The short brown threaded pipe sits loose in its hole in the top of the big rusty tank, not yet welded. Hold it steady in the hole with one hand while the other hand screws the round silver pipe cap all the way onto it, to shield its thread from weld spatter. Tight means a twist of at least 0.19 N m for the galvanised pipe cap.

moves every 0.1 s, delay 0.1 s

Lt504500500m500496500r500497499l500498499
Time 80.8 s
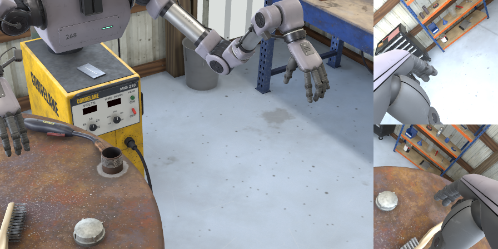C534 R405692515500600500553500415096t515488623i526605624m505606625r484606622l460602603e332616582 L587711603500600500447500585096t515512623i526395624m505394625r484394622l460398603e535719667

Lt517496501m500485496r499485494l499495496
Lt517496500m500485495
Lt517497499m500485494r499486493l499495497
Lt516499497m500485493r499486492
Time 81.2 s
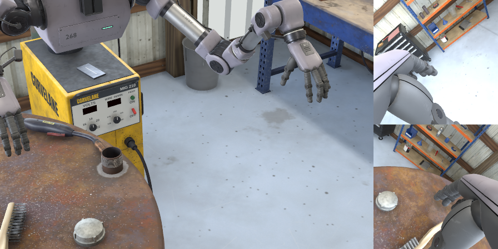C534 R405692515500600500553500415096t515488623i526605624m505606625r484606622l460602603e332616582 L587711603500600500447500585096t529509624i526395624m505381622r483381617l460396602e535719667

Lt516500497m500485492r499487491l499496497
Lt512500498m500487493r499487490l499496497
Lm500491495r499488489l499496497
Lm500493496r499491492l499496497
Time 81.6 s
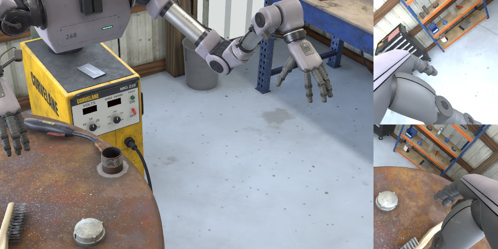C534 R405692515500600500553500415096t515488623i526605624m505606625r484606622l460602603e332616582 L586711603500600500447500585096t550509620i526395624m505361612r481362604l459391599e535719667

Lm500494496r499495495l499496496
Lm500494496l499496496
Lm500495496l499496496
Lm500495496
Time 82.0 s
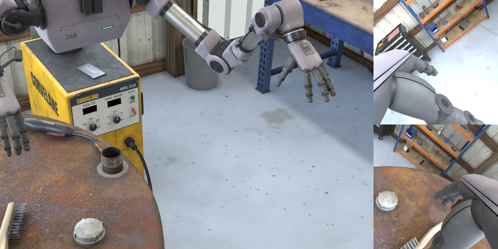C534 R405692515500600500553500415096t515488623i526605624m505606625r484606622l460602603e332616582 L587711603500600500447500585096t551508620i526395624m505352607r480355598l458388596e535719667

Lm500496496l499496496
Lm500497497l499496496
Rr501490501l500498501
Rr504458494l505476507 Ll499496496
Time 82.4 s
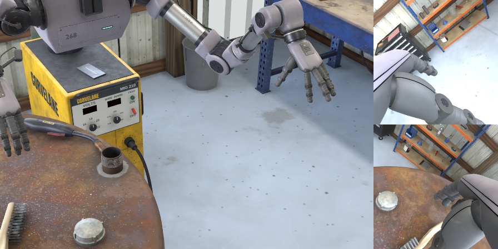C534 R405692515500600500553500415096t515488623i526605624m505606625r484606622l460602603e332616582 L587711603500600500447500585096t551508620i526395624m505347602r480355598l458387595e535719667

Rr505437467l511447495
Rr503451447l512441467 Ll499496496
Rr501480455l507465454 Ll499496496
Rl501492468 Ll499496496
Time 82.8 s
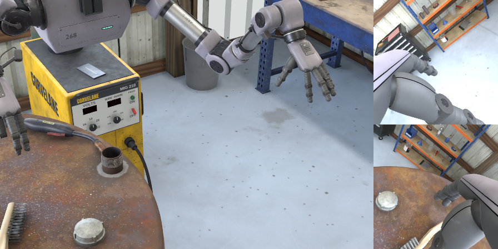C534 R405692515500600500553500415096t515488623i526605624m505606625r489539579l473539585e332616582 L587711603500600500447500585096t551508620i526395624m505347602r480355598l457384593e535719667

Rr500501493l499502486 Ll499496496
Rl500501494 Ll499496496
Rr500500499 Ll499497496 B499498502
Ll499497496 B495494508
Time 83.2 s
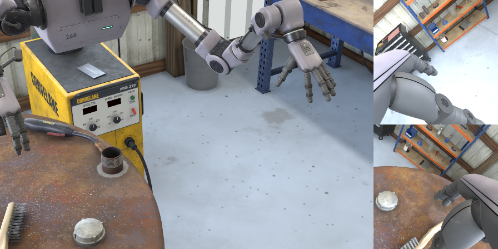C534 R405692515500600500553500415096t515488623i526605624m505606625r489540566l473538561e332616582 L587711603500600500447500585096t551508620i526395624m505347602r480355598l456380588e535719667

Ll499497496 B490488516
B484481525
Ll499497496 B479474534
Ll499497496 B475468541
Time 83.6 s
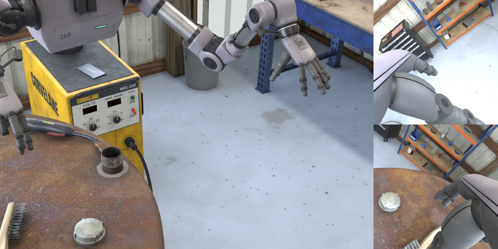C534 R406692515500600500558500418096t515488623i526605624m505606625r489540566l473538560e331616579 L583711614500600500442500582096t551508620i526395624m505347602r480355598l456378586e529719673

B472463546
B468458553
B465453559
B462449563
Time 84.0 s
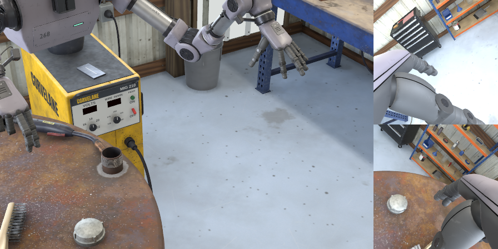C534 R408692516500600500569500428096t515488623i526605624m505606625r489540566l473538560e325616569 L568711640500600500431500572096t551508620i526395624m505347602r480355598l455376583e509719689

B460447566
B459444571
B458442573
B457441574
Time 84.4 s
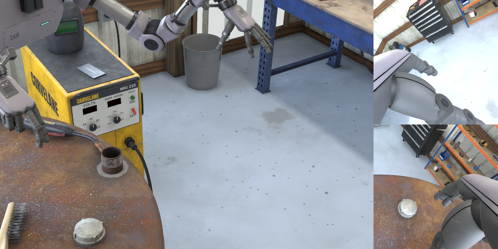C534 R411693519499600500581500441096t515488623i526605624m505606625r489540566l473538560e319616554 L547711668500600500419500559096t551508620i526395624m505347602r480355598l455376583e476719708

B457442572
B458443571
B460445568
B461447566
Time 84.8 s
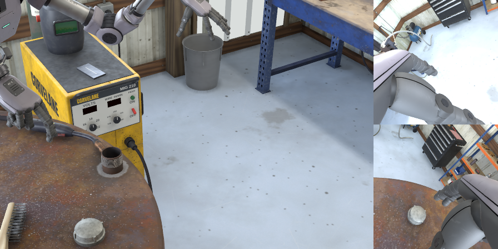C534 R413692522500600500593500462096t515488623i526605624m505606625r489540566l473538560e316616536 L509711700500600500407500538096t551508620i526395624m505347602r480355598l455376583e436719721

B464451562
B466454559
B469459553
B472464545
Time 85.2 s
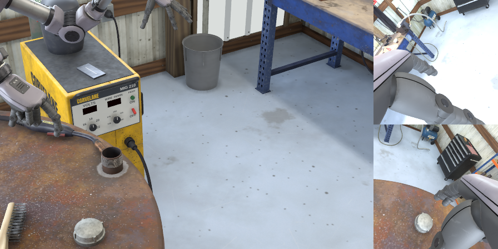C534 R415692525500600500598500480096t515488623i526605624m505606625r489540566l473538560e316616521 L477711717500600500402500520096t551508620i526395624m505347602r480355598l455376583e399719724

B476470538
B481475532
B486482524
B490488516
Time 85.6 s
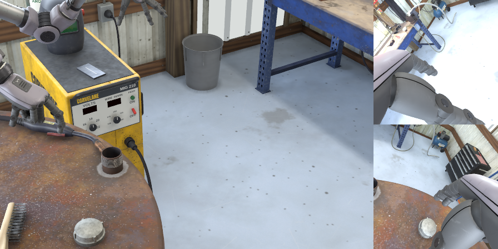C534 R416692526500600500600500490096t515488623i526605624m505606625r489540566l473538560e318616511 L456711724500600500400500510096t551508620i526395624m505347602r480355598l455376583e376719723

B495495507
hold
hold
R503501499506503499500t500503501i500498501m500497500 L506501496500499498500 B500500500
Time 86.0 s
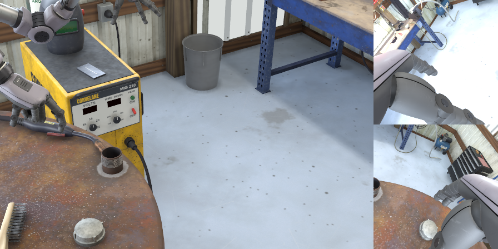C534 R416692527500600500600500492096t515488623i526605624m505606625r489540566l473538560e319616508 L452711726500600500400500508096t551508620i526395624m505347602r480355598l455376583e371719722

R506502498513507497500t500506501i499494501m500494500 L512502492500498495500
R510502496520512495500t500505501i499491501 L518503488501497492500
R512503495525516494500t500504500i500495500m500495500 L523503484501495490500
R513503492529518494500t500505500i500497500m500495500 L528504479502494487500
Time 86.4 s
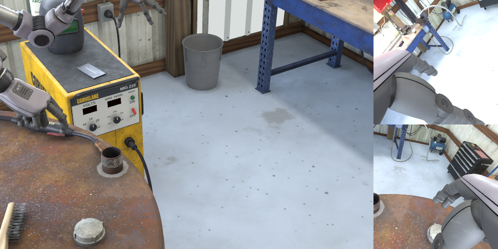C534 R419693527505598517598498482092t515493624i525598626m505601625r489540566l473538560e318622504 L457712723507600500400507505096t551508620i526395624m505347602r480355598l455376583e372721717

R513503489531519493500t500505501i500499500m500498500 L531503477503493485500
R512504487530519494500t500513502i500494501m500494501r500500498l500500498 L530503477504492486500
R511505487531519495500t500502500i500499500m500499500r500500501l500500499 L529502476505492485500
R509505487531518495500t500506500i500498500m500497500r500500499l500500499 L526501476506493485500
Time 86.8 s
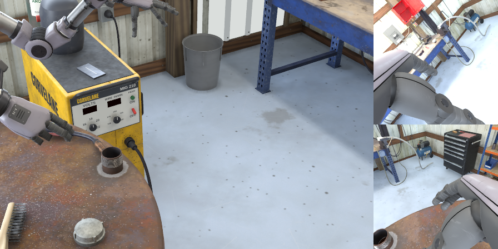C534 R425694524523581554590504456080t515501625i525594626m505596626r489540565l473538559e314637495 L471713714526596506404526495096t551508620i526395624m505347602r480355598l455376583e374725702

R507505486531519495500t500494499i500503500m500501500r500500501l500500501 L523501477506493486500
R506505485532519495500i500502500m500501500 L522500475507494486500
R505505486532519496500 L521500473509497486500
R504505487531518496500 L519499472510500486500
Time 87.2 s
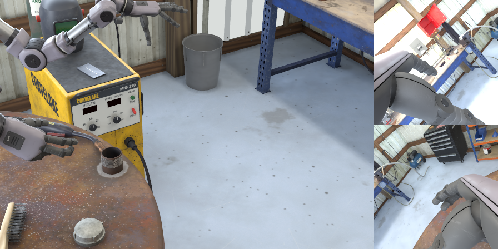C534 R429694519545548575576524439081t515500625i525595626m505595626r489540566l473538559e309654490 L482713704544588518412546489096t551508620i526395624m505347602r480355598l455376583e374728685

R503504486531518496500 L518498471510502487500
R502504485532518496500 L517497469511505487500
R501503485531517496500 L516497469512507487500
R500503485532517495500 L514497468513509487500
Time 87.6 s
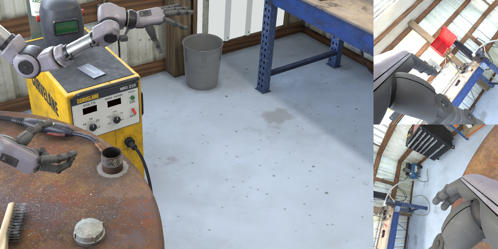C534 R431695512569504572560552439083t515498625i525595626m505596626r489540566l473538559e303670488 L491711690562572529424565502096t551508620i526395624m505347602r480355598l455376583e372729674

R500502484533518495500 L513498468513511488500
R500502484532517496500 L511498471513511488500
R499502483532516496500 L510498472512512488500
R498503483532516496500 L508499473512512488500
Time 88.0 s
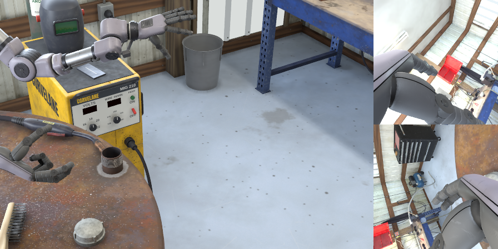C534 R432694504584471546550575456083t515498625i525595626m505596626r489540566l473538559e299686490 L497709677578554531439574527096t551508620i526395624m505347602r480355597l455376583e370729669

R498503483533516496500 L506499474513512487500
R498502483532515496500 L503500475513512487500
R498502483533515496500 L501500475513512487500
R499502484533515497500 L499500476513512487500
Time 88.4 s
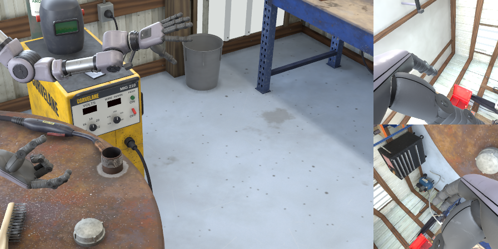C534 R431695495588453506548587485083t515498625i525595626m505596626r489540566l473538559e297698493 L500708666591532525459576551096t551508620i526395624m505347602r480355597l455376583e369730668

R499503484534515497500 L498501475513513486500
R499503485534514497500 L495503474513513487500
R499502485534513497500 L492503472513514487500
R500502485534513497500 L488504469513515488500
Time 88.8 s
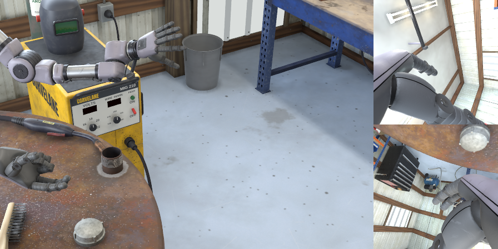C534 R431696486583457464552583519083t515498625i525595626m505596626r489540566l473538559e300708497 L498708654599510512485569570096t551508620i526395624m505347602r480355597l455376583e369731669

R501502486534513498500 L486505467514516489500
R501501487533513498500 L484507465514517490500
R501501486534514498500 L482507464515518491500
R501502486534514499500 L480507464515517493500
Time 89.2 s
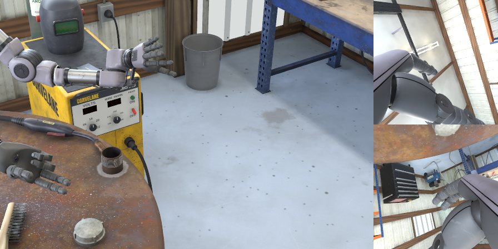C534 R430698479571481433561565546083t515498625i525595626m505596626r489540566l473538559e305711499 L492709638599493488513553584096t551508620i526395624m505347602r480355597l455376583e369731670

R502502487535514499500 L479507465515517494500
R502502489534514499500 L479507465515517495500
R503503491533514500500 L479507466515516495500
R504505493533514500500 L479507466515515496500
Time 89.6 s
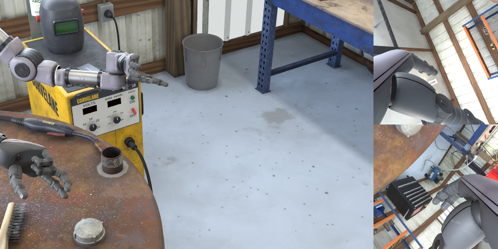C534 R431700473555519419573536558083t515498625i525595626m505596626r489540566l473538559e313712501 L482713622593490463538531587096t551508620i526395624m505347602r480355597l455376583e370730671

R505507495534514500500 L478509466516514496500
R507510499534514501500 L477509466516513496500
R509512503533514502500 L478510468515512497500
R512517509532515503500 L478510468514511497500
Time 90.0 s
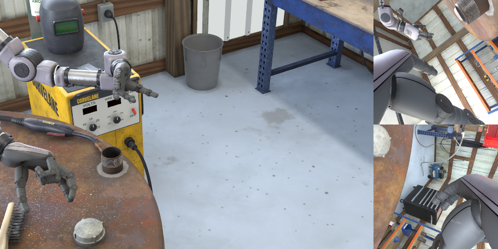C534 R433705472539559429584509553083t515498625i525595626m505596626r489540566l473538559e325713504 L472717606583495444556509582096t551508620i526395624m505347602r480355597l455376583e370729668

R514521514532516504500 L477511468514511498500
R516528520531518505500 L477513469513510498500
R518533525529519506500 L478512471512509498500
R518539531528520506500 L479512473511508499500
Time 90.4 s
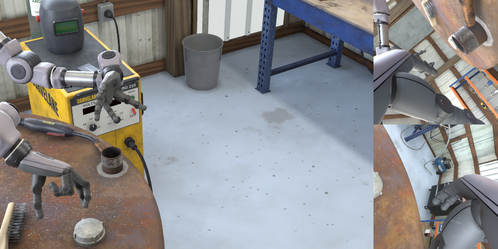C534 R437715478522586453594495534083t515498625i525595626m505596626r489540566l473538559e340716513 L463722594575504434566493575096t551508620i526395624m505347602r480355597l455376583e370728663

R515539533525519506500 L482511477510507500500
R512536531521516505500 L484510481508506500500
R509531527517514504500 L486508484507505500500
R506523521513511503500 L489507487506504500500
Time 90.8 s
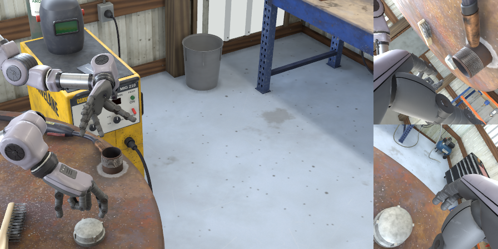C534 R443732493505599485600496505083t515498625i525595626m505596626r489540566l473538559e350721525 L455727583568513428573481565096t551508620i526395624m505347602r480355597l455376583e368727658

R504517516509508503500 L491505490505504500500
R503509509505504502500 L495503494
R501503504
hold
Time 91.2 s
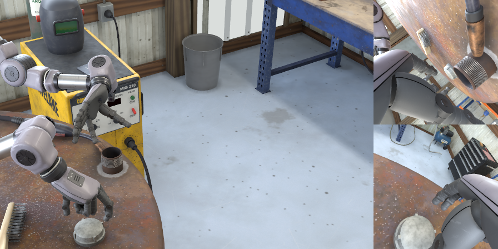C534 R445739501500600500600500493083t515498625i525595626m505596626r489540566l473538559e353723530 L451730579564518425576477560096t551508620i526395624m505347602r480355597l455376583e367727655

hold
R500506499500499500500 L500507496
R500513499500497501500 L500516491
R500520499500496503500 L500524487
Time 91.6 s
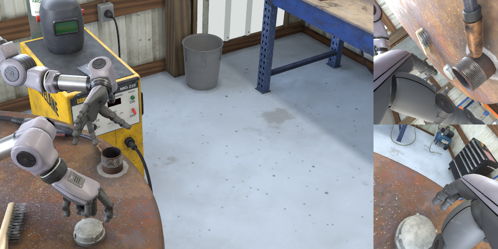C534 R445741501499600500600501494083t515498625i525595626m505596626r489540566l473538559e352723530 L451732578564518425577477560096t551508620i526395624m505347602r480355598l455376583e367727655

R501522500500495503500 L501528486
R501521500500496502500 L502528490
R500519499500496502500 L501526494
R500515500500497502500 L501520497
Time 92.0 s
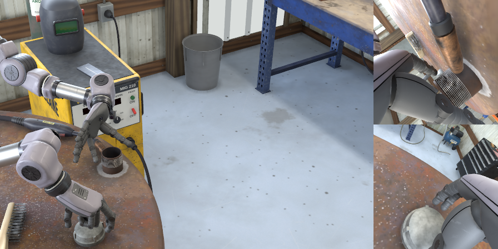C534 R445749501496600500600504500083t515498625i525595626m505596626r489540566l473538559e353724531 L451742573564518425577477560096t551508620i526395624m505347602r480355597l455376583e368725654

R501510500500498501500 L501515499
R501505500 L501508500
hold
hold
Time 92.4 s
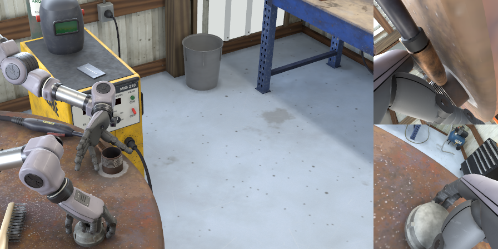C534 R445754501494600500600506503083t515498625i525595626m505596626r489540566l473538559e353724532 L452749572564518425577477560096t551508620i526395624m505347602r480355597l455376583e369724654

L500500500
Lt500498500
Lt498493501i500504501
Lt496480504i498515504
Lt495466505i498515504
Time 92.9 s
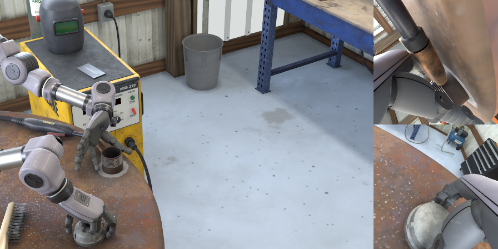C534 R445754501494600500600506503083t515498625i525595626m505596626r489540566l473538559e353724532 L452749572564518425577477560096t550504621i526398625m505347602r480355597l455376583e369724654

Lt496462502i498516502
Lt497464497i498516501
Lt498470495i498516501
Lt498471495i498516501
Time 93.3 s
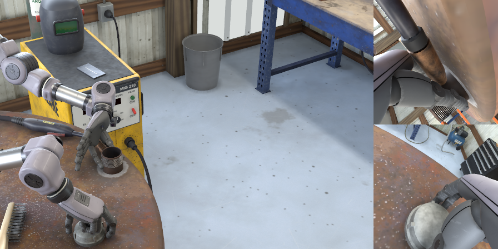C534 R445754501494600500600506503083t515498625i525595626m505596626r489540566l473538559e353724532 L452749572564518425576477560081t546473624i525408628m505347602r480355597l455376583e369724654

Lt497473496
L499501500500500500500t496475496i498519501
L498501499t495478497i498522502
Lt494478497
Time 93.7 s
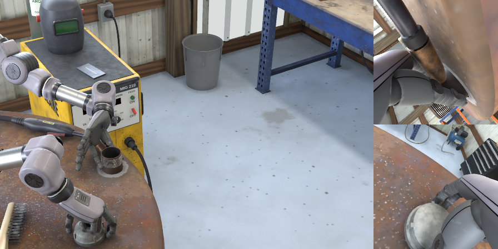C534 R445754501494600500600506503083t515498625i525595626m505596626r489540566l473538559e353724532 L452749572564518426576476560079t547469624i525404627m505347602r480355597l455376583e369724654

Lt494477496i498521501
Rt500501500m500499500
Rt500504500i500497500m500495500
Rt500508500i499493500m500492500 L500500500
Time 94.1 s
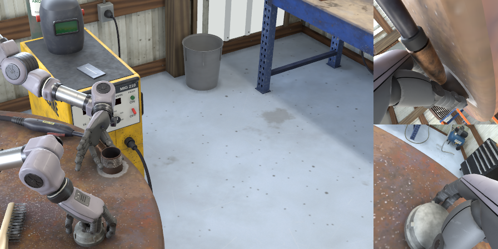C534 R445754501494600500600506503082t515499625i525595626m505595626r489540566l473538559e353724532 L452749572564518426576477560080t546471625i525406627m505347602r480355597l455376583e369724654

Rt500510500i499491500m500490500
Rt500498500i499491500m500490500
Rt500506500i500499500m500497499
Rt501524499i500494500m500492498r500500498l500500498
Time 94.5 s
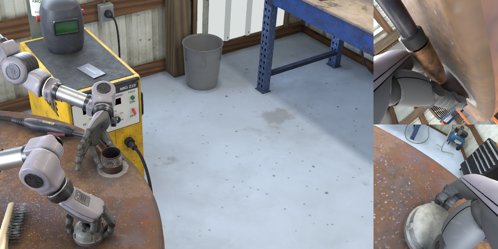C534 R445754501494600500600506503072t515500624i524588626m505587626r489540566l473538559e353724532 L452749572564518425576477560080t545471625i525406627m505347602r480355597l455376583e369724654

Rt502540496i499489500m500487498r500500497
Rt502540494i499484499m500483497r500500497l500500497
Rt503540493i499481499m500479496r500500497
Rr500500497l500500498
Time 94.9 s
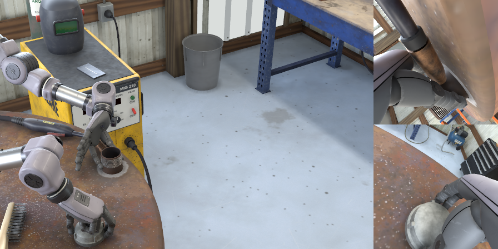C534 R445754501494600500600506503069t514505625i524590626m505589625r489540563l473538557e353724531 L452749572564518425576477560080t545471625i525406627m505347602r480355597l455376583e369724654

Rr500500497l500500498
Rr500500497l500500498 L500500500
hold
Rr500501498l500501498
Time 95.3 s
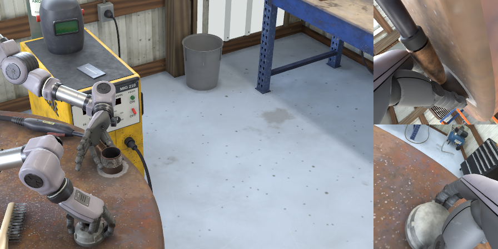C534 R445754501494600500600506503069t514505625i524590626m505589625r489540559l473538554e353724531 L452749572564518425576477560080t545471625i525406627m505347602r480355597l455376583e369724654

hold
hold
R500493501500497501500t504539493r500501499l500501498
R500485503500494501500
R501472504500491500500
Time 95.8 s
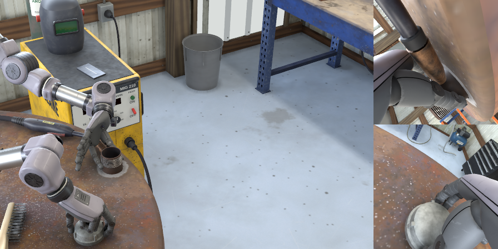C534 R445753501493600500600507506069t514505625i524590626m505589625r488541557l472539552e354723531 L452749572564518425576477560080t545471625i525406627m505347602r480355597l455376583e369724654

R501464507500487500500i498480499r500501499l500501500
R502463512500484500500
R502469518500482500500
R502481525500481500500
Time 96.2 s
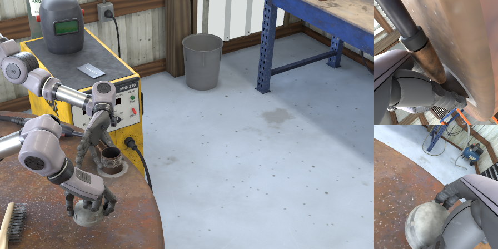C534 R445739505494600498597507525069t515505625i524590626m505589625r488543556l472540551e357718530 L452749572564518425576477560080t545471625i525405627m505347602r480355597l455376583e369724654

R503489530500481500500
R503496533501482501500
R504497533501482501500
R504497533500482500500
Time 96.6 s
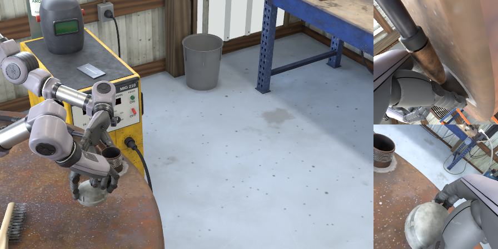C534 R446735516494600496587507548069t515505625i524590626m505589625r488543556l472540551e362717534 L452749572564518425576477560080t545471625i525405627m505347602r480355597l455376583e369724654

R504498534500481500500
R503497534500481500500
R503498533500482500500
R503498532500482500500
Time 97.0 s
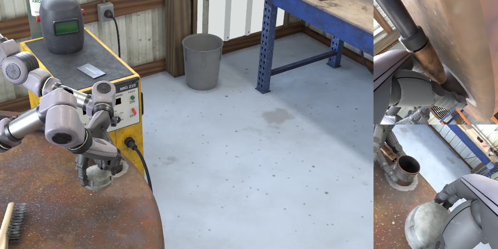C534 R448735533495600494568507573069t515505625i524590626m505589625r488543556l472540551e367716541 L452749572564518425576477560080t545471625i525405627m505347602r480355597l455376583e369724654

R504497533500482501500t505539493
R504497534500481501500
R503498534500481500500
R503498533500482500500
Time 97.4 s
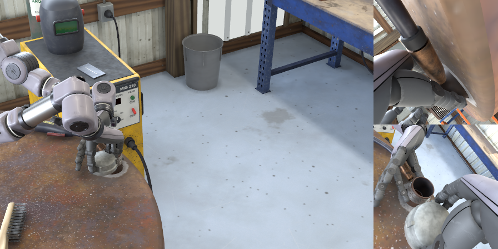C534 R449734547496600493546508588069t516505625i524590626m505589625r488543556l472540551e372714550 L452749572564518425576477560080t545470625i525405627m505347602r480355597l455376583e369724654

R503497533501482500500
R503498532501483500500
R502499528500484500500
R502501524500486501500t502539493
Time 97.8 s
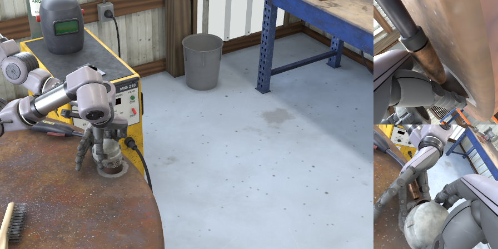C534 R450734561499600493521507597069t516505625i524590626m505589625r488543556l472540551e376710559 L452749572564518425576477560080t545470625i525405627m505347602r480355597l455376583e369724654

R502504521500489501500
R502508514500492500500
R501510509500494500500
R500506504
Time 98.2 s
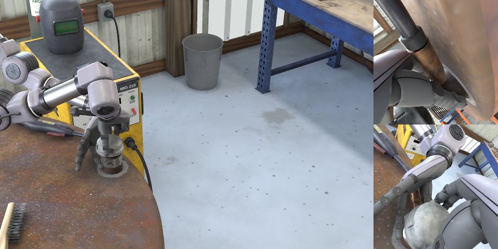C534 R451737568499600493506507600069t516505625i524590626m505589625r488543556l472540551e379707565 L452749572564518425576477560080t545470625i525405627m505347602r480355597l455376583e369724654

hold
hold
hold
R502500499
R502501499
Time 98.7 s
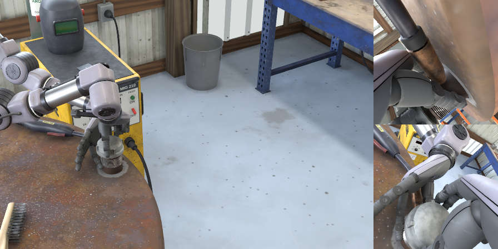C534 R451738569499600493505507600069t516505625i524590626m505589625r488543556l472540551e379708566 L452749572564518425576477560080t545470625i525405627m505347602r480355597l455376583e369724654

R502501499
R501501499
R500503499
R500506500
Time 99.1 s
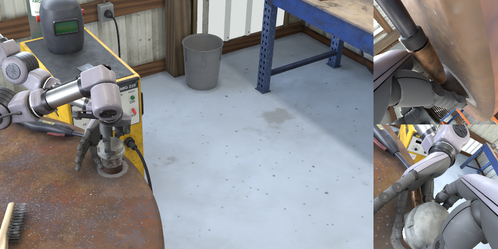C534 R452739569499600493505507600069t515505625i524590626m505589625r488543556l472540551e379707566 L452749572564518425576477560080t545470625i525405627m505347602r480355597l455376583e369724654

R500507500
R499509500
R499512500
R499513500
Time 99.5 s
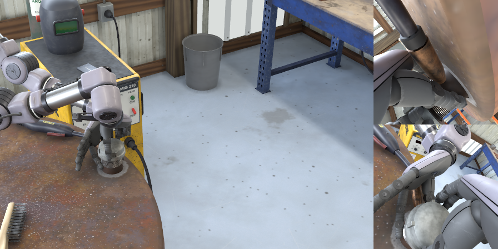C534 R452741569499600493505507600069t515505625i524589626m505588625r488543556l472540551e379707566 L452749572564518425576477560079t545470625i525405627m505347602r480355597l455376583e369724654

R498513500i499481499m500481497
hold
hold
hold
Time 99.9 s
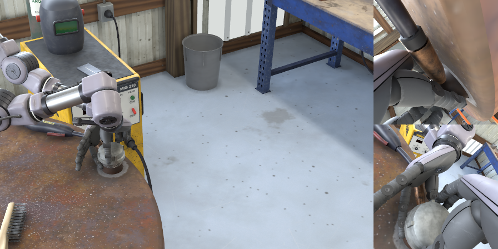C534 R452744569499600493505507600069t516505624i524590626m505589625r488543556l472540551e379709566 L452749572564518425576477560080t545470625i525405627m505347602r480355597l455376583e369724654

R500500499499514500500
R501500499499529500500
R500500499500542500500
R500500498500550500500
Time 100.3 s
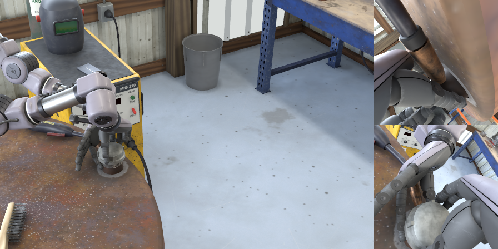C534 R452744569498600493524508597069t516505624i524590626m505589625r488543556l472540551e376714566 L452749572564518425576477560080t545471625i525405627m505347602r480355597l455376583e369724654

R500501499500553500500t501539494m500480497
R500500499499556500500
R500500499499554500500
R500501499500555500500
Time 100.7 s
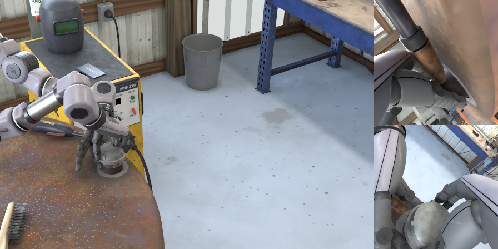C534 R451744569494600496584507553069t515505625i524589626m505588625r488543556l472540551e366728573 L452749572564518425577477560080t545470625i525405627m505347602r480355598l455376583e370724654

R500501499500554501500
R499501500500555501500
R499501500499554501500
R499501500499554501500
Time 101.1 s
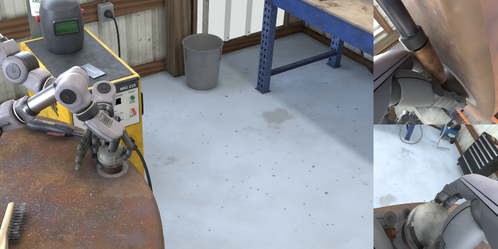C534 R451744569493600503597508476069t514505624i524589626m505588625r488543556l472540551e361731588 L452749572564518425576477560080t545470625i525405627m505347602r480355597l455376583e369724654

R500501500499554501500
R500501500500555500500
R500500500500554500500t504539493
R500500500500553500500
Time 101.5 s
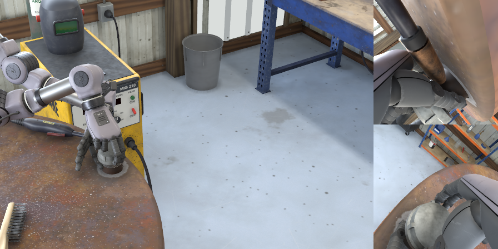C534 R451744569497600507550508413069t513504624i524589626m505588625r488543556l472540551e365724596 L452749572564518425576477560080t545470625i525405627m505347602r480355597l455376583e369724654

R500500500500544501500
R500500500500531501500t506539494
R499500499500516500500
hold
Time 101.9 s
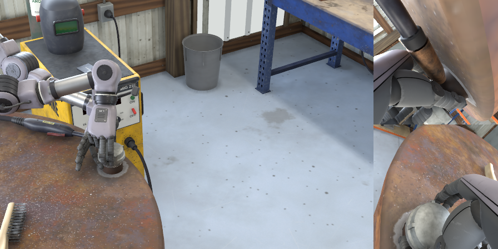C534 R451744569501600507493507401069t513505624i524589626m505589625r488543556l472540551e374713594 L452749572564518425576477560080t545471625i525405627m505347602r480355597l455376583e369724654

R500500500501501500500
hold
hold
R501501500t504530497i499486500m500485498
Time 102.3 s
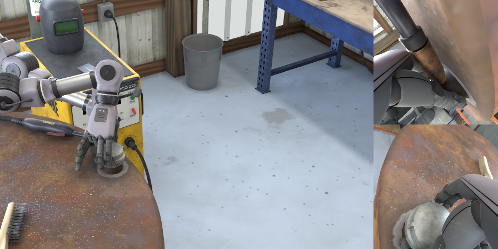C534 R451744569502600507483507402069t514505624i524589626m505588625r488543556l472540551e375712594 L452749572564518425576477560080t545471625i525405627m505347602r480355597l455376583e369724654

Rt501510500i500495500m500495500
R500501500501499500500t500499500i500501500m500500501
R500501500501498500500m500501500
R500501500500497500500i500501500
R500501500500494500500t500501500m500501500
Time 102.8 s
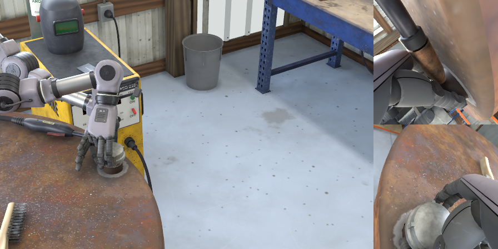C534 R451745569501600508485508401074t514502624i525591625m505590625r488543556l472540551e375712594 L452749572564518425576477560080t545470625i525405627m505347602r480355597l455376583e369724654

R500500500500484500500t500498500i500503500m500503500
R501500500500472500500t500493500i501507500m500506500r500499503l500499502
R501501500500460500500t501494500m500506500r500498506l500499504
R501500500500451500500t501498500i500502500m500502500r500498506l500499504
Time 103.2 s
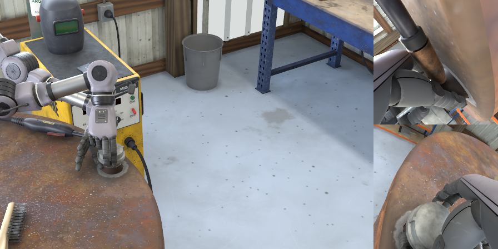C534 R451745569499600508516508402083t514497624i525596626m505595625r488542558l472540552e371717595 L452749572564518425576477560079t545470625i525405627m505347602r480355597l455376583e369724654

R500500500500447500500t501502500i500498500m500499500r500499506l500499504
R500499499500447500500t500502500l500499504
R500500499500448500500r500500503l500499503
R500499500500447499500l500499502
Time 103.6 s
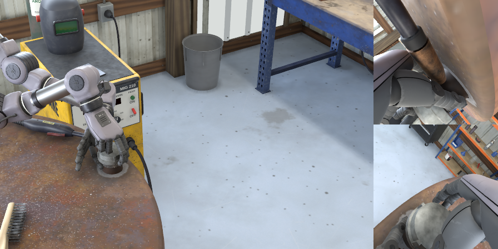C534 R451745569494600506574508433083t515498624i525596626m505596625r489540564l473539557e363727594 L452749572564518425576477560079t545470625i525405627m505347602r480355597l455376583e369724654

R500500500500447500500
R500500500500445500500
R500499500501446500500
R500499500501447500500
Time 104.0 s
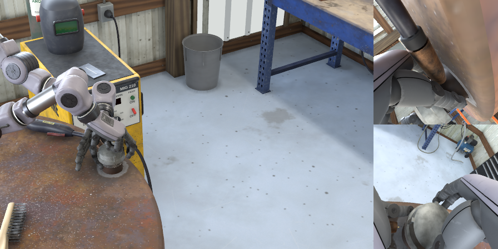C534 R452745569492600499600508506082t515498624i525595626m505595625r489540566l473538559e362731583 L452749572564518425576477560079t545470625i525405627m505347602r480355597l455376583e369724654

R500499500500447501500
R499500500500446501500
R499500500501447501500
R499499499501448501500
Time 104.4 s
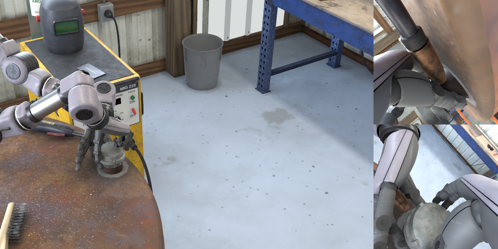C534 R452744569496600493558508581082t515498624i525595626m505595625r489540566l473538559e368724570 L452749572564518425576477560079t545470625i525405627m505347602r480355597l455376583e369724654

R500499499501458501500
R500499500501470500500
R499500500500484500500
R499500500500495500500
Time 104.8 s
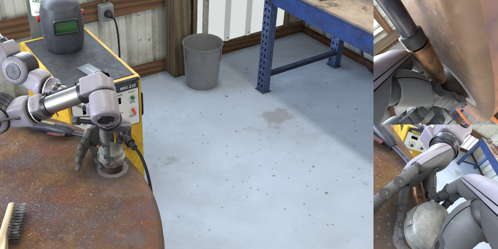C534 R452744569500600493507507599082t515498624i525595626m505595625r489540566l473538559e378711566 L452749572564518425576477560079t545470625i525405627m505347602r480355597l455376583e369724654

hold
hold
Rt500503500i500499500m500498500
R500500500500501500500t500506500i500495500m500495500
R500500500500502500500t500509500i499492500m500492500
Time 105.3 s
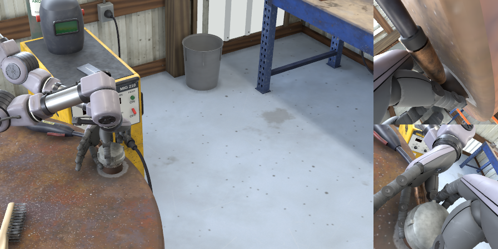C534 R452744569500600493506507600079t515500624i525595626m505594625r489540566l473538559e378709566 L452749572564518425576477560079t545470625i525405627m505347602r480355598l455376583e369724654

R500500500500505500500t500505500i499490500m500490500
R500500500500516500500t500502500i500500501m500499500
R501500499499528500500t501517500i500495500m500495499r500500499l500500499
R501501499500540500500t502532497i499487500m500488498r500500497l500500497
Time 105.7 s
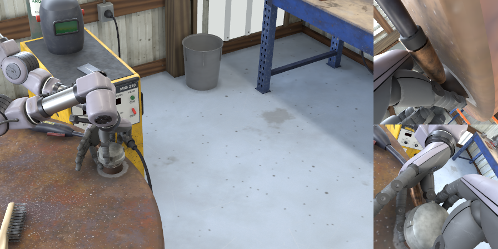C534 R452744569499600493517507598073t515502624i524590626m505590626r489540566l473538559e376713566 L452749572564518425576477560079t545470625i525405627m505347602r480355597l455376583e369724654

R501501500500549500500t503540494i499480499m500481497
R500500500500552500500r500500497l500500498
R500501500500554500500t504540493i498479499m500481497r500500497l500500498
R501501500500554500500l500500498
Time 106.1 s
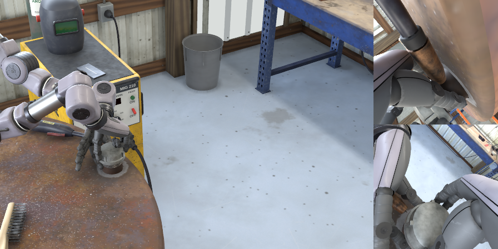C534 R451744569494600495574508566069t514505624i524590626m505589625r489540563l473538556e367726571 L452749572564518425576477560080t545470625i525405627m505347602r480355597l455376583e369724654

R501501500500554500500r500500497l500500498
R501501500500554500500
R501501500499554500500r500501497l500501498
R501501501499553500500
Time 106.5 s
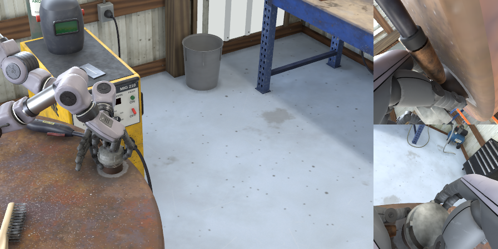C534 R451744569492600502599508493069t514505624i524589626m505588625r489540559l473538554e362731584 L452749572564518425576477560080t545471625i525405627m505347602r480355597l455376583e369724654

R501501501499553501500
R501501500499554501500t506541492i499481499r500501499l500501499
R501501500499553501500
R501501501499553500500
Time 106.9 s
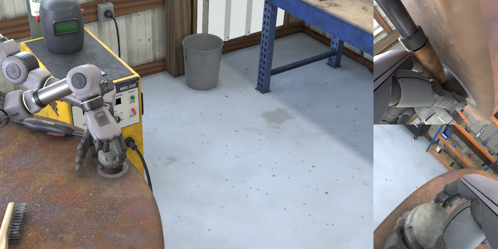C534 R451744569495600507565508424069t513504624i524589626m505588625r488542557l473539552e364726595 L452749572564518425576477560080t545471625i525405627m505347602r480355597l455376583e369724654

R501501500499551500500r500501499l500501499
R500501500500542501500
R501501500500530501500t508540493m500482497
R501501500500516501500t508539494i498482499m500483498
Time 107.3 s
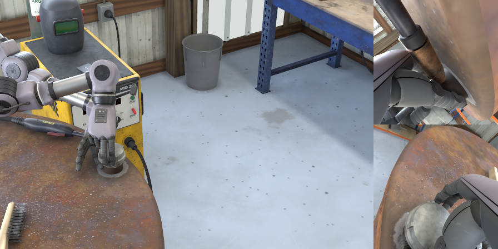C534 R451744569501600508494508401069t513505624i524589626m505589625r488543556l472540551e372715595 L452749572564518425576477560080t545471625i525405627m505347602r480355597l455376583e369724654

R501501499500506501500
Rt508537494i498483499
R501501500500500500500
hold
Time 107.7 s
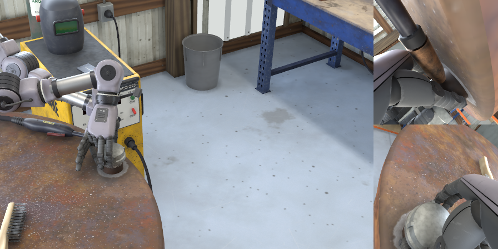C534 R451744569502600507484507402069t513505624i524589626m505589625r488543556l472540551e375711594 L452749572564518425576477560080t545471625i525406627m505347602r480355597l455376583e370724654

Rm499484497
Rt505528498i499487500m500488499
Rt502509500i500496500m500496500
Rt500499500i500501500m500500501
R501501500500498501500m500501500
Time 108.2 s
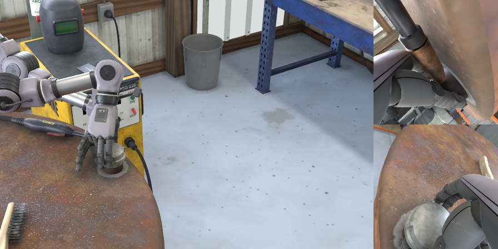C534 R451744569502600507483507402070t514504624i524590625m505589625r488543556l472540551e375712594 L452749572564518426576477560080t545471625i525406627m505347602r480355597l455376583e370724654

Rt501500500i500501500
R501501500501497500500t501500500i500501500m500501500
R500500500500493500500t501498500i500503500m500502500
R500500500500483500500t501494500i501506500m500506500r500499503l500499502
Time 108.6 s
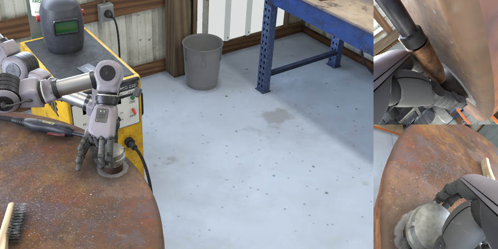C534 R452745569502600508487508401075t514502624i525592625m505592626r488543556l472540551e375712594 L452749572564518425576477560079t545470625i525405627m505347602r480355598l455376583e369724654

R500500500500472500500t501493500m500507500r500499505l500499504
R500501500500460500500t501497500m500504500r500499505l500499504
R500500500500451500500t501501500i500499500m500499500r500499505l500499505
R500500500500448500500i500498500r500499505l500499504
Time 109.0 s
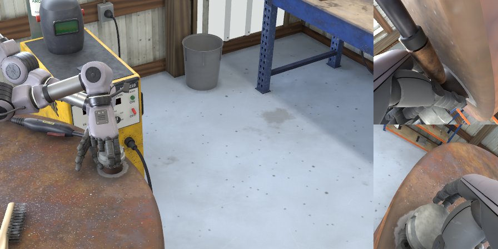C534 R452745569498600508534508406087t515496624i525597625m505598626r488542561l473539555e369720595 L452749572564518425576477560079t545470625i525405627m505347602r480355597l455376583e369724654

R500500500500447500500t500502500i500498500m500498500r500499504l500499503
R500500500499447500500l500499502
R500499500499446500500
R500499500500446500500
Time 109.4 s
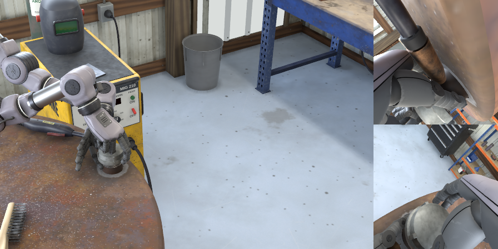C534 R452744569493600504586508449082t515498624i525595625m505596626r489540565l473538559e362729592 L452749572564518425576477560079t545470625i525405627m505347602r480355597l455376583e369724654

R500499500501446500500
R500500501501447500500
R500500501500447500500
R499500500500447501500
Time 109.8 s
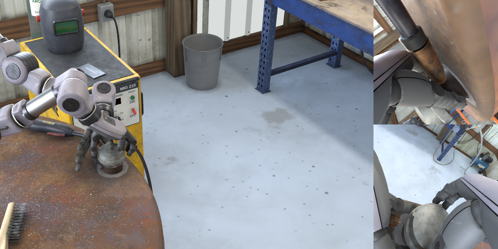C534 R452744569493600497593507535082t515498624i525595625m505596626r489540566l473537559e363730579 L452749572564518425576477560079t545470625i525405627m505347602r480355597l455376583e369724654

R499499500501446501500
R499499500501446501500
R499499500501449501500
R499500499501458501500
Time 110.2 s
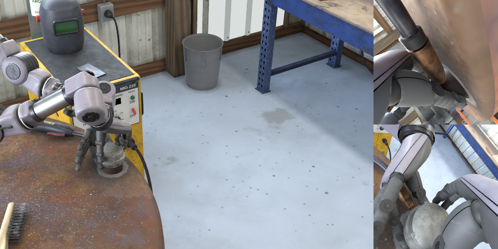C534 R452744569497600493549508587082t515498624i525595625m505596626r489540566l473537559e371721568 L452749572564518425576477560079t545470625i525405627m505347602r480355597l455376583e369724654

R499499499500470500500
R499500500500483500500
hold
R500500500
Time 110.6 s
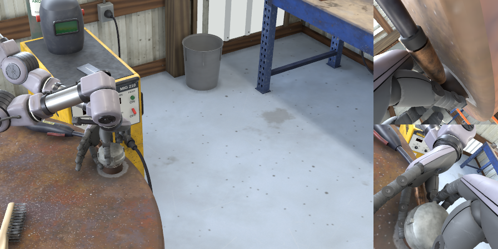C534 R451744569500600492505508600082t515498624i525595625m505596626r489540566l473537559e378710566 L452749572564518425576477560079t545470625i525405627m505347602r480355597l455376583e369724654

hold
Rt500504500i500498500m500499500
Rt500507500i500495500m500495500
R500500500500501500500t500510500i499492500m500492500
R500500500500502500500t500507500i499490500m500490500
R500500500500505500500t500508501i500497501m500498500
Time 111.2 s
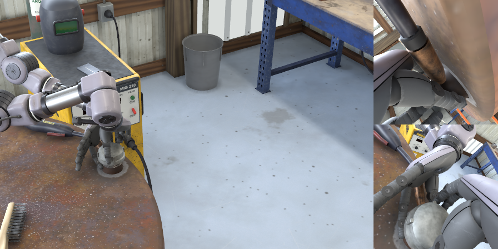C534 R451744569500600493505507600073t515503624i525591625m505591626r489540566l473537559e378709566 L452749572564518425576477560079t545470625i525405627m505347602r480355597l455376583e369724654

R500500499500516500500t501523499i499491501m500492499r500500498l500501498
R500500499500528500500t502538495i499484500m500486498r500500497l500500497
R500501500500540500500t503541493i498480499m500482497r500500497
R501501500500549500500i498479499m500481497r500500497l500500498
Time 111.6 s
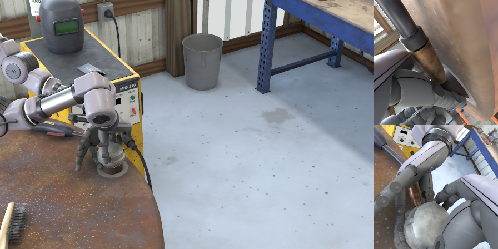C534 R451744569498600493527508596070t514505624i525591626m505591626r489540564l473538558e375715566 L452749572564518425576477560080t545470625i525405627m505347602r480355597l455376583e369724654

R501501500500554500500r500500497l500500498
R501502500500554500500t505540493r500500497l500500498
R501502500500555500500r500501497l500500498
R500502500500554499500
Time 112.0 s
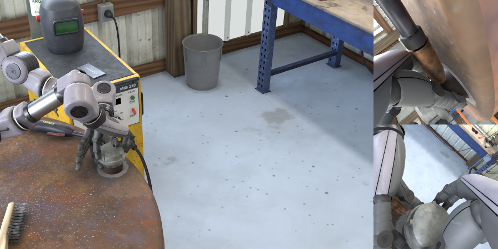C534 R451744569493600496585508551070t514505624i524590626m505590625r489540560l473538555e366728574 L452749572564518425576477560080t545471625i525405627m505347602r480355597l455376583e369724654

R500502500500553499500t505541492r500501498l500501498
R500502500500553500500
R500502500499555500500
R500502500499555500500r500501499l500501499
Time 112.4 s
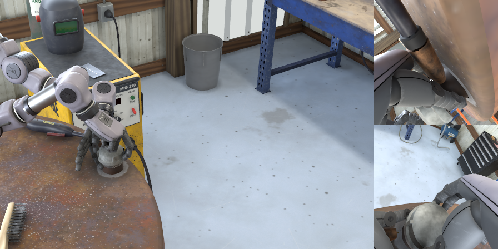C534 R451744569492600502599508485070t514505624i524590626m505590625r488542557l473538553e362730588 L452749572564518425576477560080t545471625i525405627m505347602r480355597l455376583e369724654

R501502500499554500500
R501502500499555500500
R500502500499554500500t506541492l500501499
R500502500499552501500
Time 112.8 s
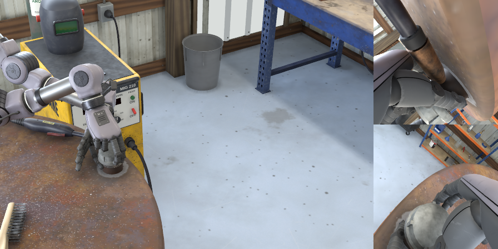C534 R451744569497600508549508414070t513505624i524590626m505590625r488543556l472539552e366724595 L452749572564518425576477560080t545471625i525405627m505347602r480355597l455376583e369724654

R500502500499543501500
R500502500499531501500t508540493
R500502500499517500500
Rt508538493i498481499m500483497
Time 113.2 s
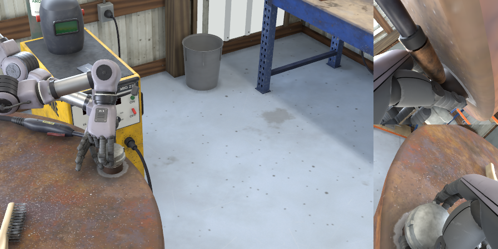C534 R451744569501600508489508401070t513505624i524590626m505590625r488543556l472540551e374713594 L452749572564518425576477560080t545470625i525405627m505347602r480355597l455376583e369724654

hold
R501501500500500501500
hold
Rt506536495i498481500m499484498
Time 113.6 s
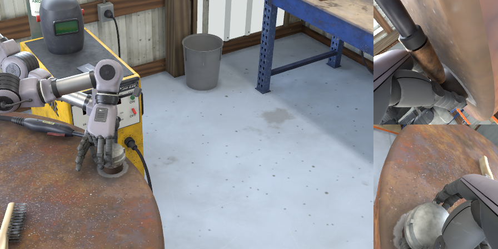C534 R451744569502600508483508402070t514505624i524590625m505590625r488543556l472540551e375711594 L452749572564518425576477560080t545471625i525405627m505347602r480355597l455376583e369724654

Rt505527498i499486500m500488499
Rt502509500i500495500m500496500
R501502500500499500500t500500499i500501500m500501500
R501502500500498500500t501500500
Rt501500500i500501500
R500501500500497501500t501500500i500501500m500501500
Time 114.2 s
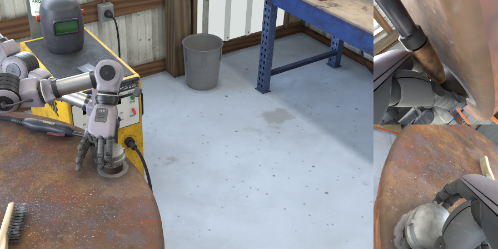C534 R452744569502600508484508402074t514503624i525592625m505592625r488543556l472540551e375712594 L452749572564518425576477560079t545470625i525405627m505347602r480355597l455376583e369724654

R500500500500494501500t500498500i500503500m500503500
R500500500500484500500t500494500i501506500m500507500r500499503l500499502
R500500500500472500500t500492500i501506500r500499505l500499504
R499501500500460500500t500496500i500503500m500502500r500499505l500499504
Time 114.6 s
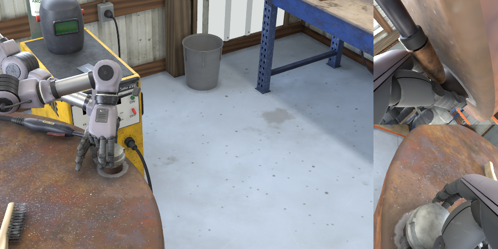C534 R452744569501600508496508400081t514500624i525596626m505596625r488542557l472540551e373714594 L452749572564518425576477560079t545470625i525405627m505347602r480355597l455376583e369724654

R500500500500452500500t501501501i500499500m500499500r500499505l500499505
R500500500499448500500i500498500m500498500r500499505l500499504
R500499500499447500500i500498500m500497500l500499503
R500500500500447500500t500501500i500498500m500498500l500499502
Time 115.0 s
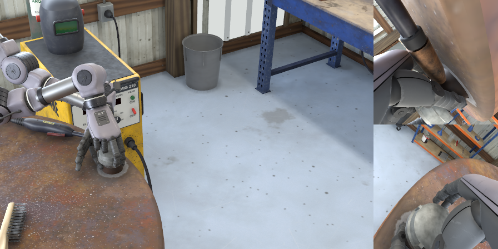C534 R452744569495600507559508419085t515497624i525597626m505597625r489541564l473538558e365725595 L452749572564518425576477560079t545470625i525405627m505347602r480355597l455376583e369724654

R500500500500447500500
R500500500500447500500
R500499500501448500500
R500499500501447500500
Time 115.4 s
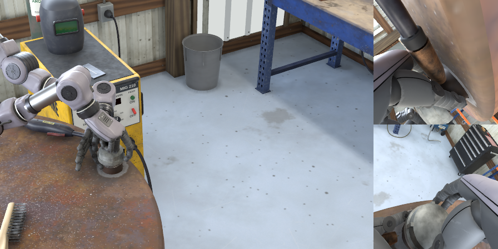C534 R451744569492600501598508484082t515498624i525595626m505595625r489540566l473537559e362730587 L452749572564518425576477560079t545470625i525405627m505347602r480355597l455376583e369724654

R500500500501446500500
R500500501501447501500
R499500500500447501500
R499499500500448500500
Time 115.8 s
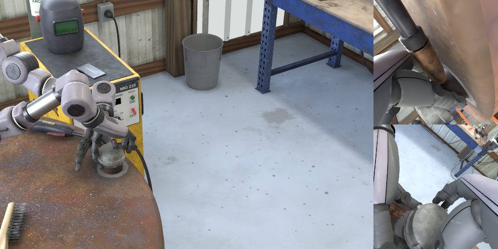C534 R452744569494600496586508551082t515498624i525595626m505595625r489540566l473537559e366727573 L452749572564518425576477560079t545470625i525405627m505347602r480355597l455376583e369724654

R499499499501450501500
R499499500501458501500
R499499500501470501500
R499500500500484500500
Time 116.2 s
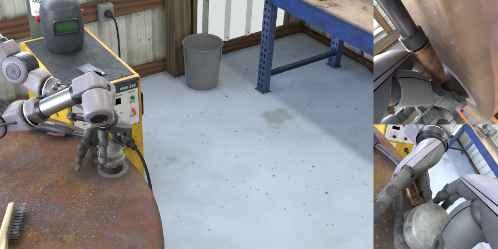C534 R452744569498600492523508597082t515498624i525595626m505595625r489540566l473537559e375714567 L452749572564518425576477560079t545470625i525405627m505347602r480355597l455376583e369724654

R500499500500494500500
hold
hold
R500500500500501500500t500501500i500499500m500498500
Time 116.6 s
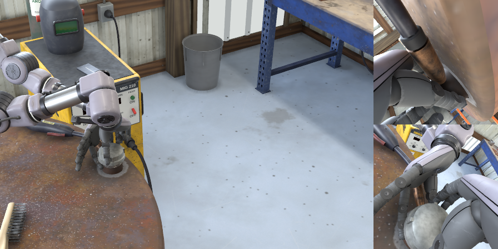C534 R451744569499600492508508599082t515498624i525595626m505595625r489540566l473537559e378710566 L452749572564518425576477560079t545470625i525405627m505347602r480355598l455376583e369724654

R500500500500502500500t500505500i500495500m500495500
R500501499500502500500t500508500i499492500m500492500
R500501499500505500500t500510500i499490500m500490500
R500500500500516500500t499500500i500499500m500499500
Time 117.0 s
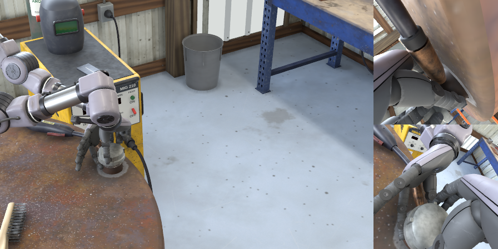C534 R451744569499600493511507599073t515503624i524591625m505590625r489540566l473537559e378711566 L452749572564518425576477560079t545470625i525405627m505347602r480355597l455376583e369724654

R500500499500528500500t500514500i500494500m500494499r500500499l500500499
R500501499500540500500t502529498i499487500m500487498r500500497l500500497
R501501499500549500500t503540495i499481500m500481497
R500501500500554500500t503538495r500500497l500500497
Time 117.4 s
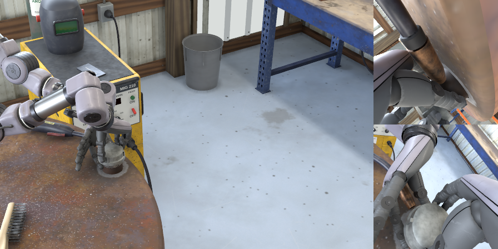C534 R451744569496600494554508584070t515505624i524590625m505590625r489541564l473537557e372720567 L452749572564518425576477560080t545470625i525405627m505347602r480355597l455376583e369724654

R500502499500554500500t503539493i498479498m500480496r500500497
R500502499500553500500i498479498l500500498
R500502499500553500500t504539493r500500497l500500498
R500503499500553500500
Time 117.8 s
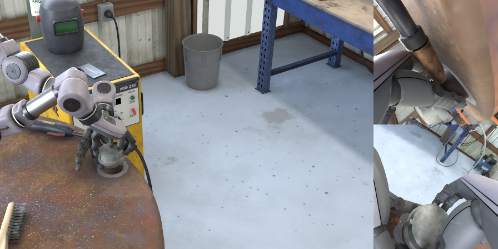C534 R451744569492600498595508529068t514505625i524588625m505588625r489541561l473537555e364729578 L452749572564518425576477560080t545471625i525405627m505347602r480355597l455376583e369724654

R500503500499554500500r500501497l500501498
R499503501499554500500
R499503500499554500500
R499503500499554500500m500481497r500501499l500501499
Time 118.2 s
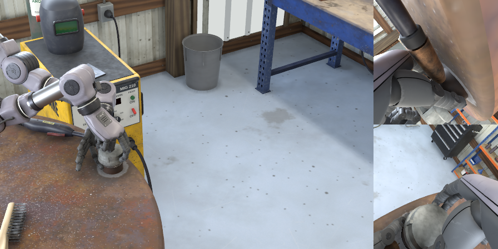C534 R452744569493600505588509452068t514505624i524588625m505588625r488541557l473538553e362729591 L452749572564518425576477560080t545470625i525405627m505347602r480355597l455376583e369724654

R499503501499554500500
R499503501499554500500
R499503501499551501500i498481499r500501499l500501499
R499503501498539501500t508539494
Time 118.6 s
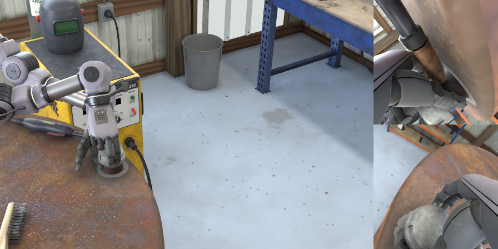C534 R452744569499600509528509404068t512506624i524588625m505589625r488542556l473539552e368720595 L452749572564518425576477560080t545471625i525405627m505347602r480355597l455376583e369724654

R498503501498524501500
R498503500499512501500t512539494m500479496
R498503500
hold
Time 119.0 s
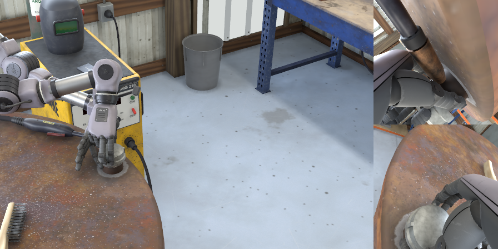C534 R452744569502600508489508401068t512506624i524588625m505589625r488543556l472540551e374713594 L452749573564518425577477559079t544470625i525406627m505347602r480355597l455376583e370724654

hold
Lt506498498i500501501
Lt515520496i501486496
Lt515520495i502485495
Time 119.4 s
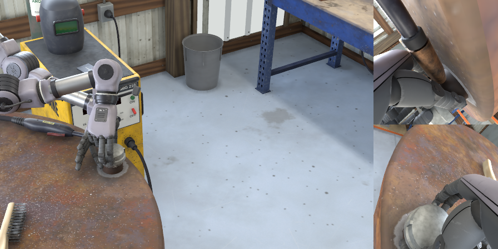C534 R452744569502600508488508401068t515505625i524588625m505588625r488543556l472540551e374713594 L452749573564518425577477559080t545470625i525405627m505347602r480355597l455376583e370724654

Rm499482497 Lt513516495i502485495
Lt500507500i501490496
Lt493503502
Li500497498
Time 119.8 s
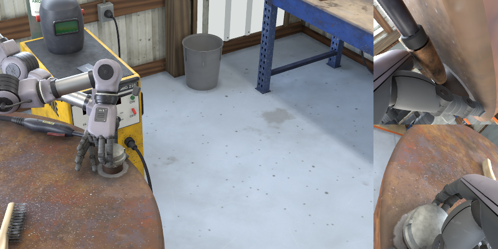C534 R451744569502600508488509401068t516505625i524588625m505588625r488543556l472540551e374712594 L452749572564518425577477560096t560490621i527387621m505347602r480355597l455376583e369724654

Lt496500501i500498499
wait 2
Rt502520499i499490500m500490499
R500503501499499501500t501500500i500499500m500499500
Rt500499500i500501500m500501500 L500499500i500499500
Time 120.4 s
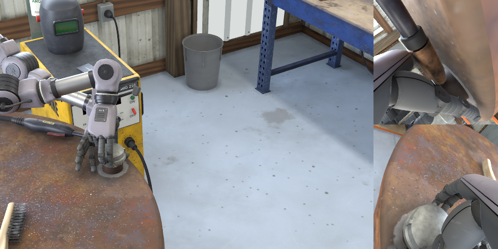C534 R451744569502600508488508401069t516504625i524588626m505588625r488543556l472540551e374712594 L452749572564518425576477560096t553491623i527384620m505347602r480355597l455376583e369724654

R500503501
Rt501500500i500501500m500501500
R500502501500499501500
Rt500496500i500504500m500504500 L500499500
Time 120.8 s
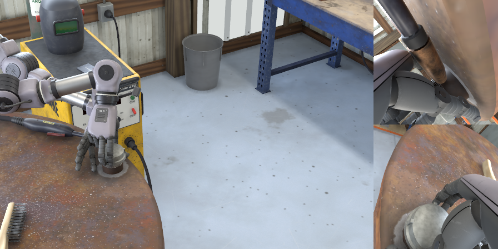C534 R451744569502600508488508401073t516502624i524591625m505590625r488543556l472540551e374712594 L452749572564518425576477560096t553491623i527385620m505347602r480355597l455376583e369724654

R500499500500499500500t499492500i501508500m500508500r500498505l500499504 L499498501
R500491500500497500500t499490500i501510500m500511500r500499505 L498494502
R499481499500496500500t499494500i501506500m500507500r500499505l500499505 L497489503
R499470495500493500500r500499505l500499504 L496481505
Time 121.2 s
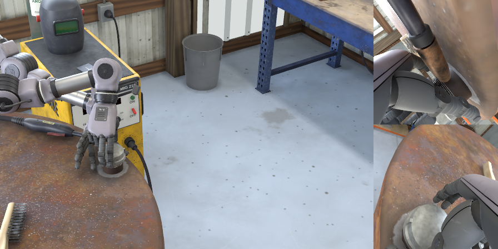C534 R451743569501600508491508401090t516494624i525600625m505599626r488542559l473539554e374713594 L452747573564518425576477560096t553491623i527385620m505347602r480355597l455376583e369725654

R498464490500490500500t500501500r500499505l500499504 L495475508
R497465479500486500500r500499504 L494472514
R495471469500484500500 L494472520
R494476465499484500500 L494476523
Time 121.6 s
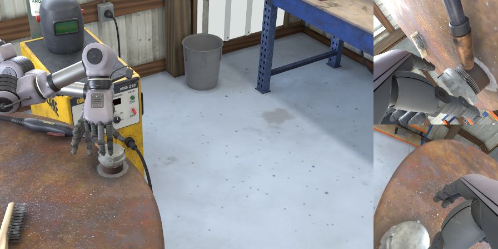C534 R450728563500600508508508401094t515493624i526601625m505602625r489540566l473538559e375712592 L449736577564518426576477560096t553491623i527385620m505347602r480355597l455376583e365728654

R494478467499484500500 L495480524
R495482472500487500500 L496485521
R496484475500489500500 L497487519
R496488481500491500500 L497490514
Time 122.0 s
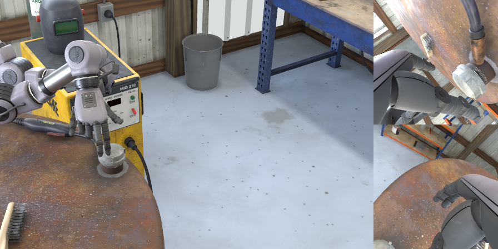C534 R448719549498600508529508405094t515492624i526601625m505602625r489540566l473538559e375714584 L447728587564518425576477560096t553491623i527385620m505347602r480355597l455376583e364731658

R497491487500493500500 L498492511
R499496493 L499496506
R500498497
hold
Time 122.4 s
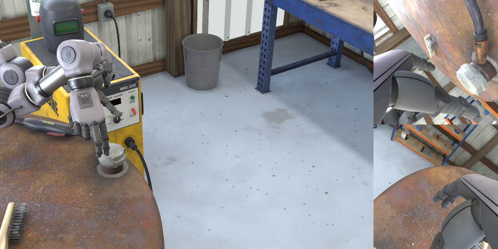C534 R447716544498600508537508407094t515492624i526601625m505602625r489540566l473538559e376714579 L446725591564518425576477560096t553491623i527385620m505347602r480355597l455376583e364732661

hold
hold
hold
hold
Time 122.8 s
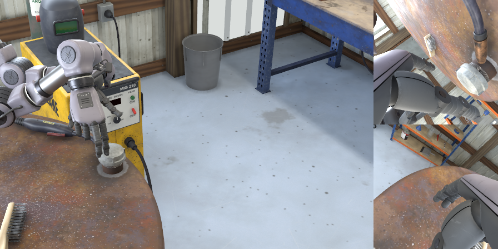C534 R447716544498600507537508407094t515492624i526601625m505602625r489540566l473538559e376714578 L446725591564518425576477560096t553491623i527384620m505347602r480355597l455376583e364732661

hold
hold
hold
hold
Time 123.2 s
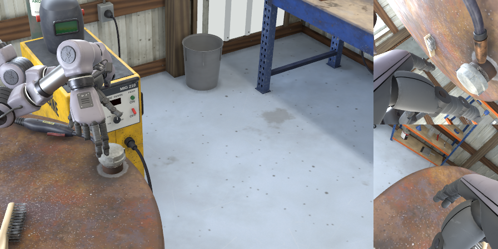C534 R447716544498600507537508407094t515492624i526601625m505602625r489540566l473538559e376714578 L446725591564518425576477560096t553491623i527384620m505347602r480355597l455376583e364732661

done
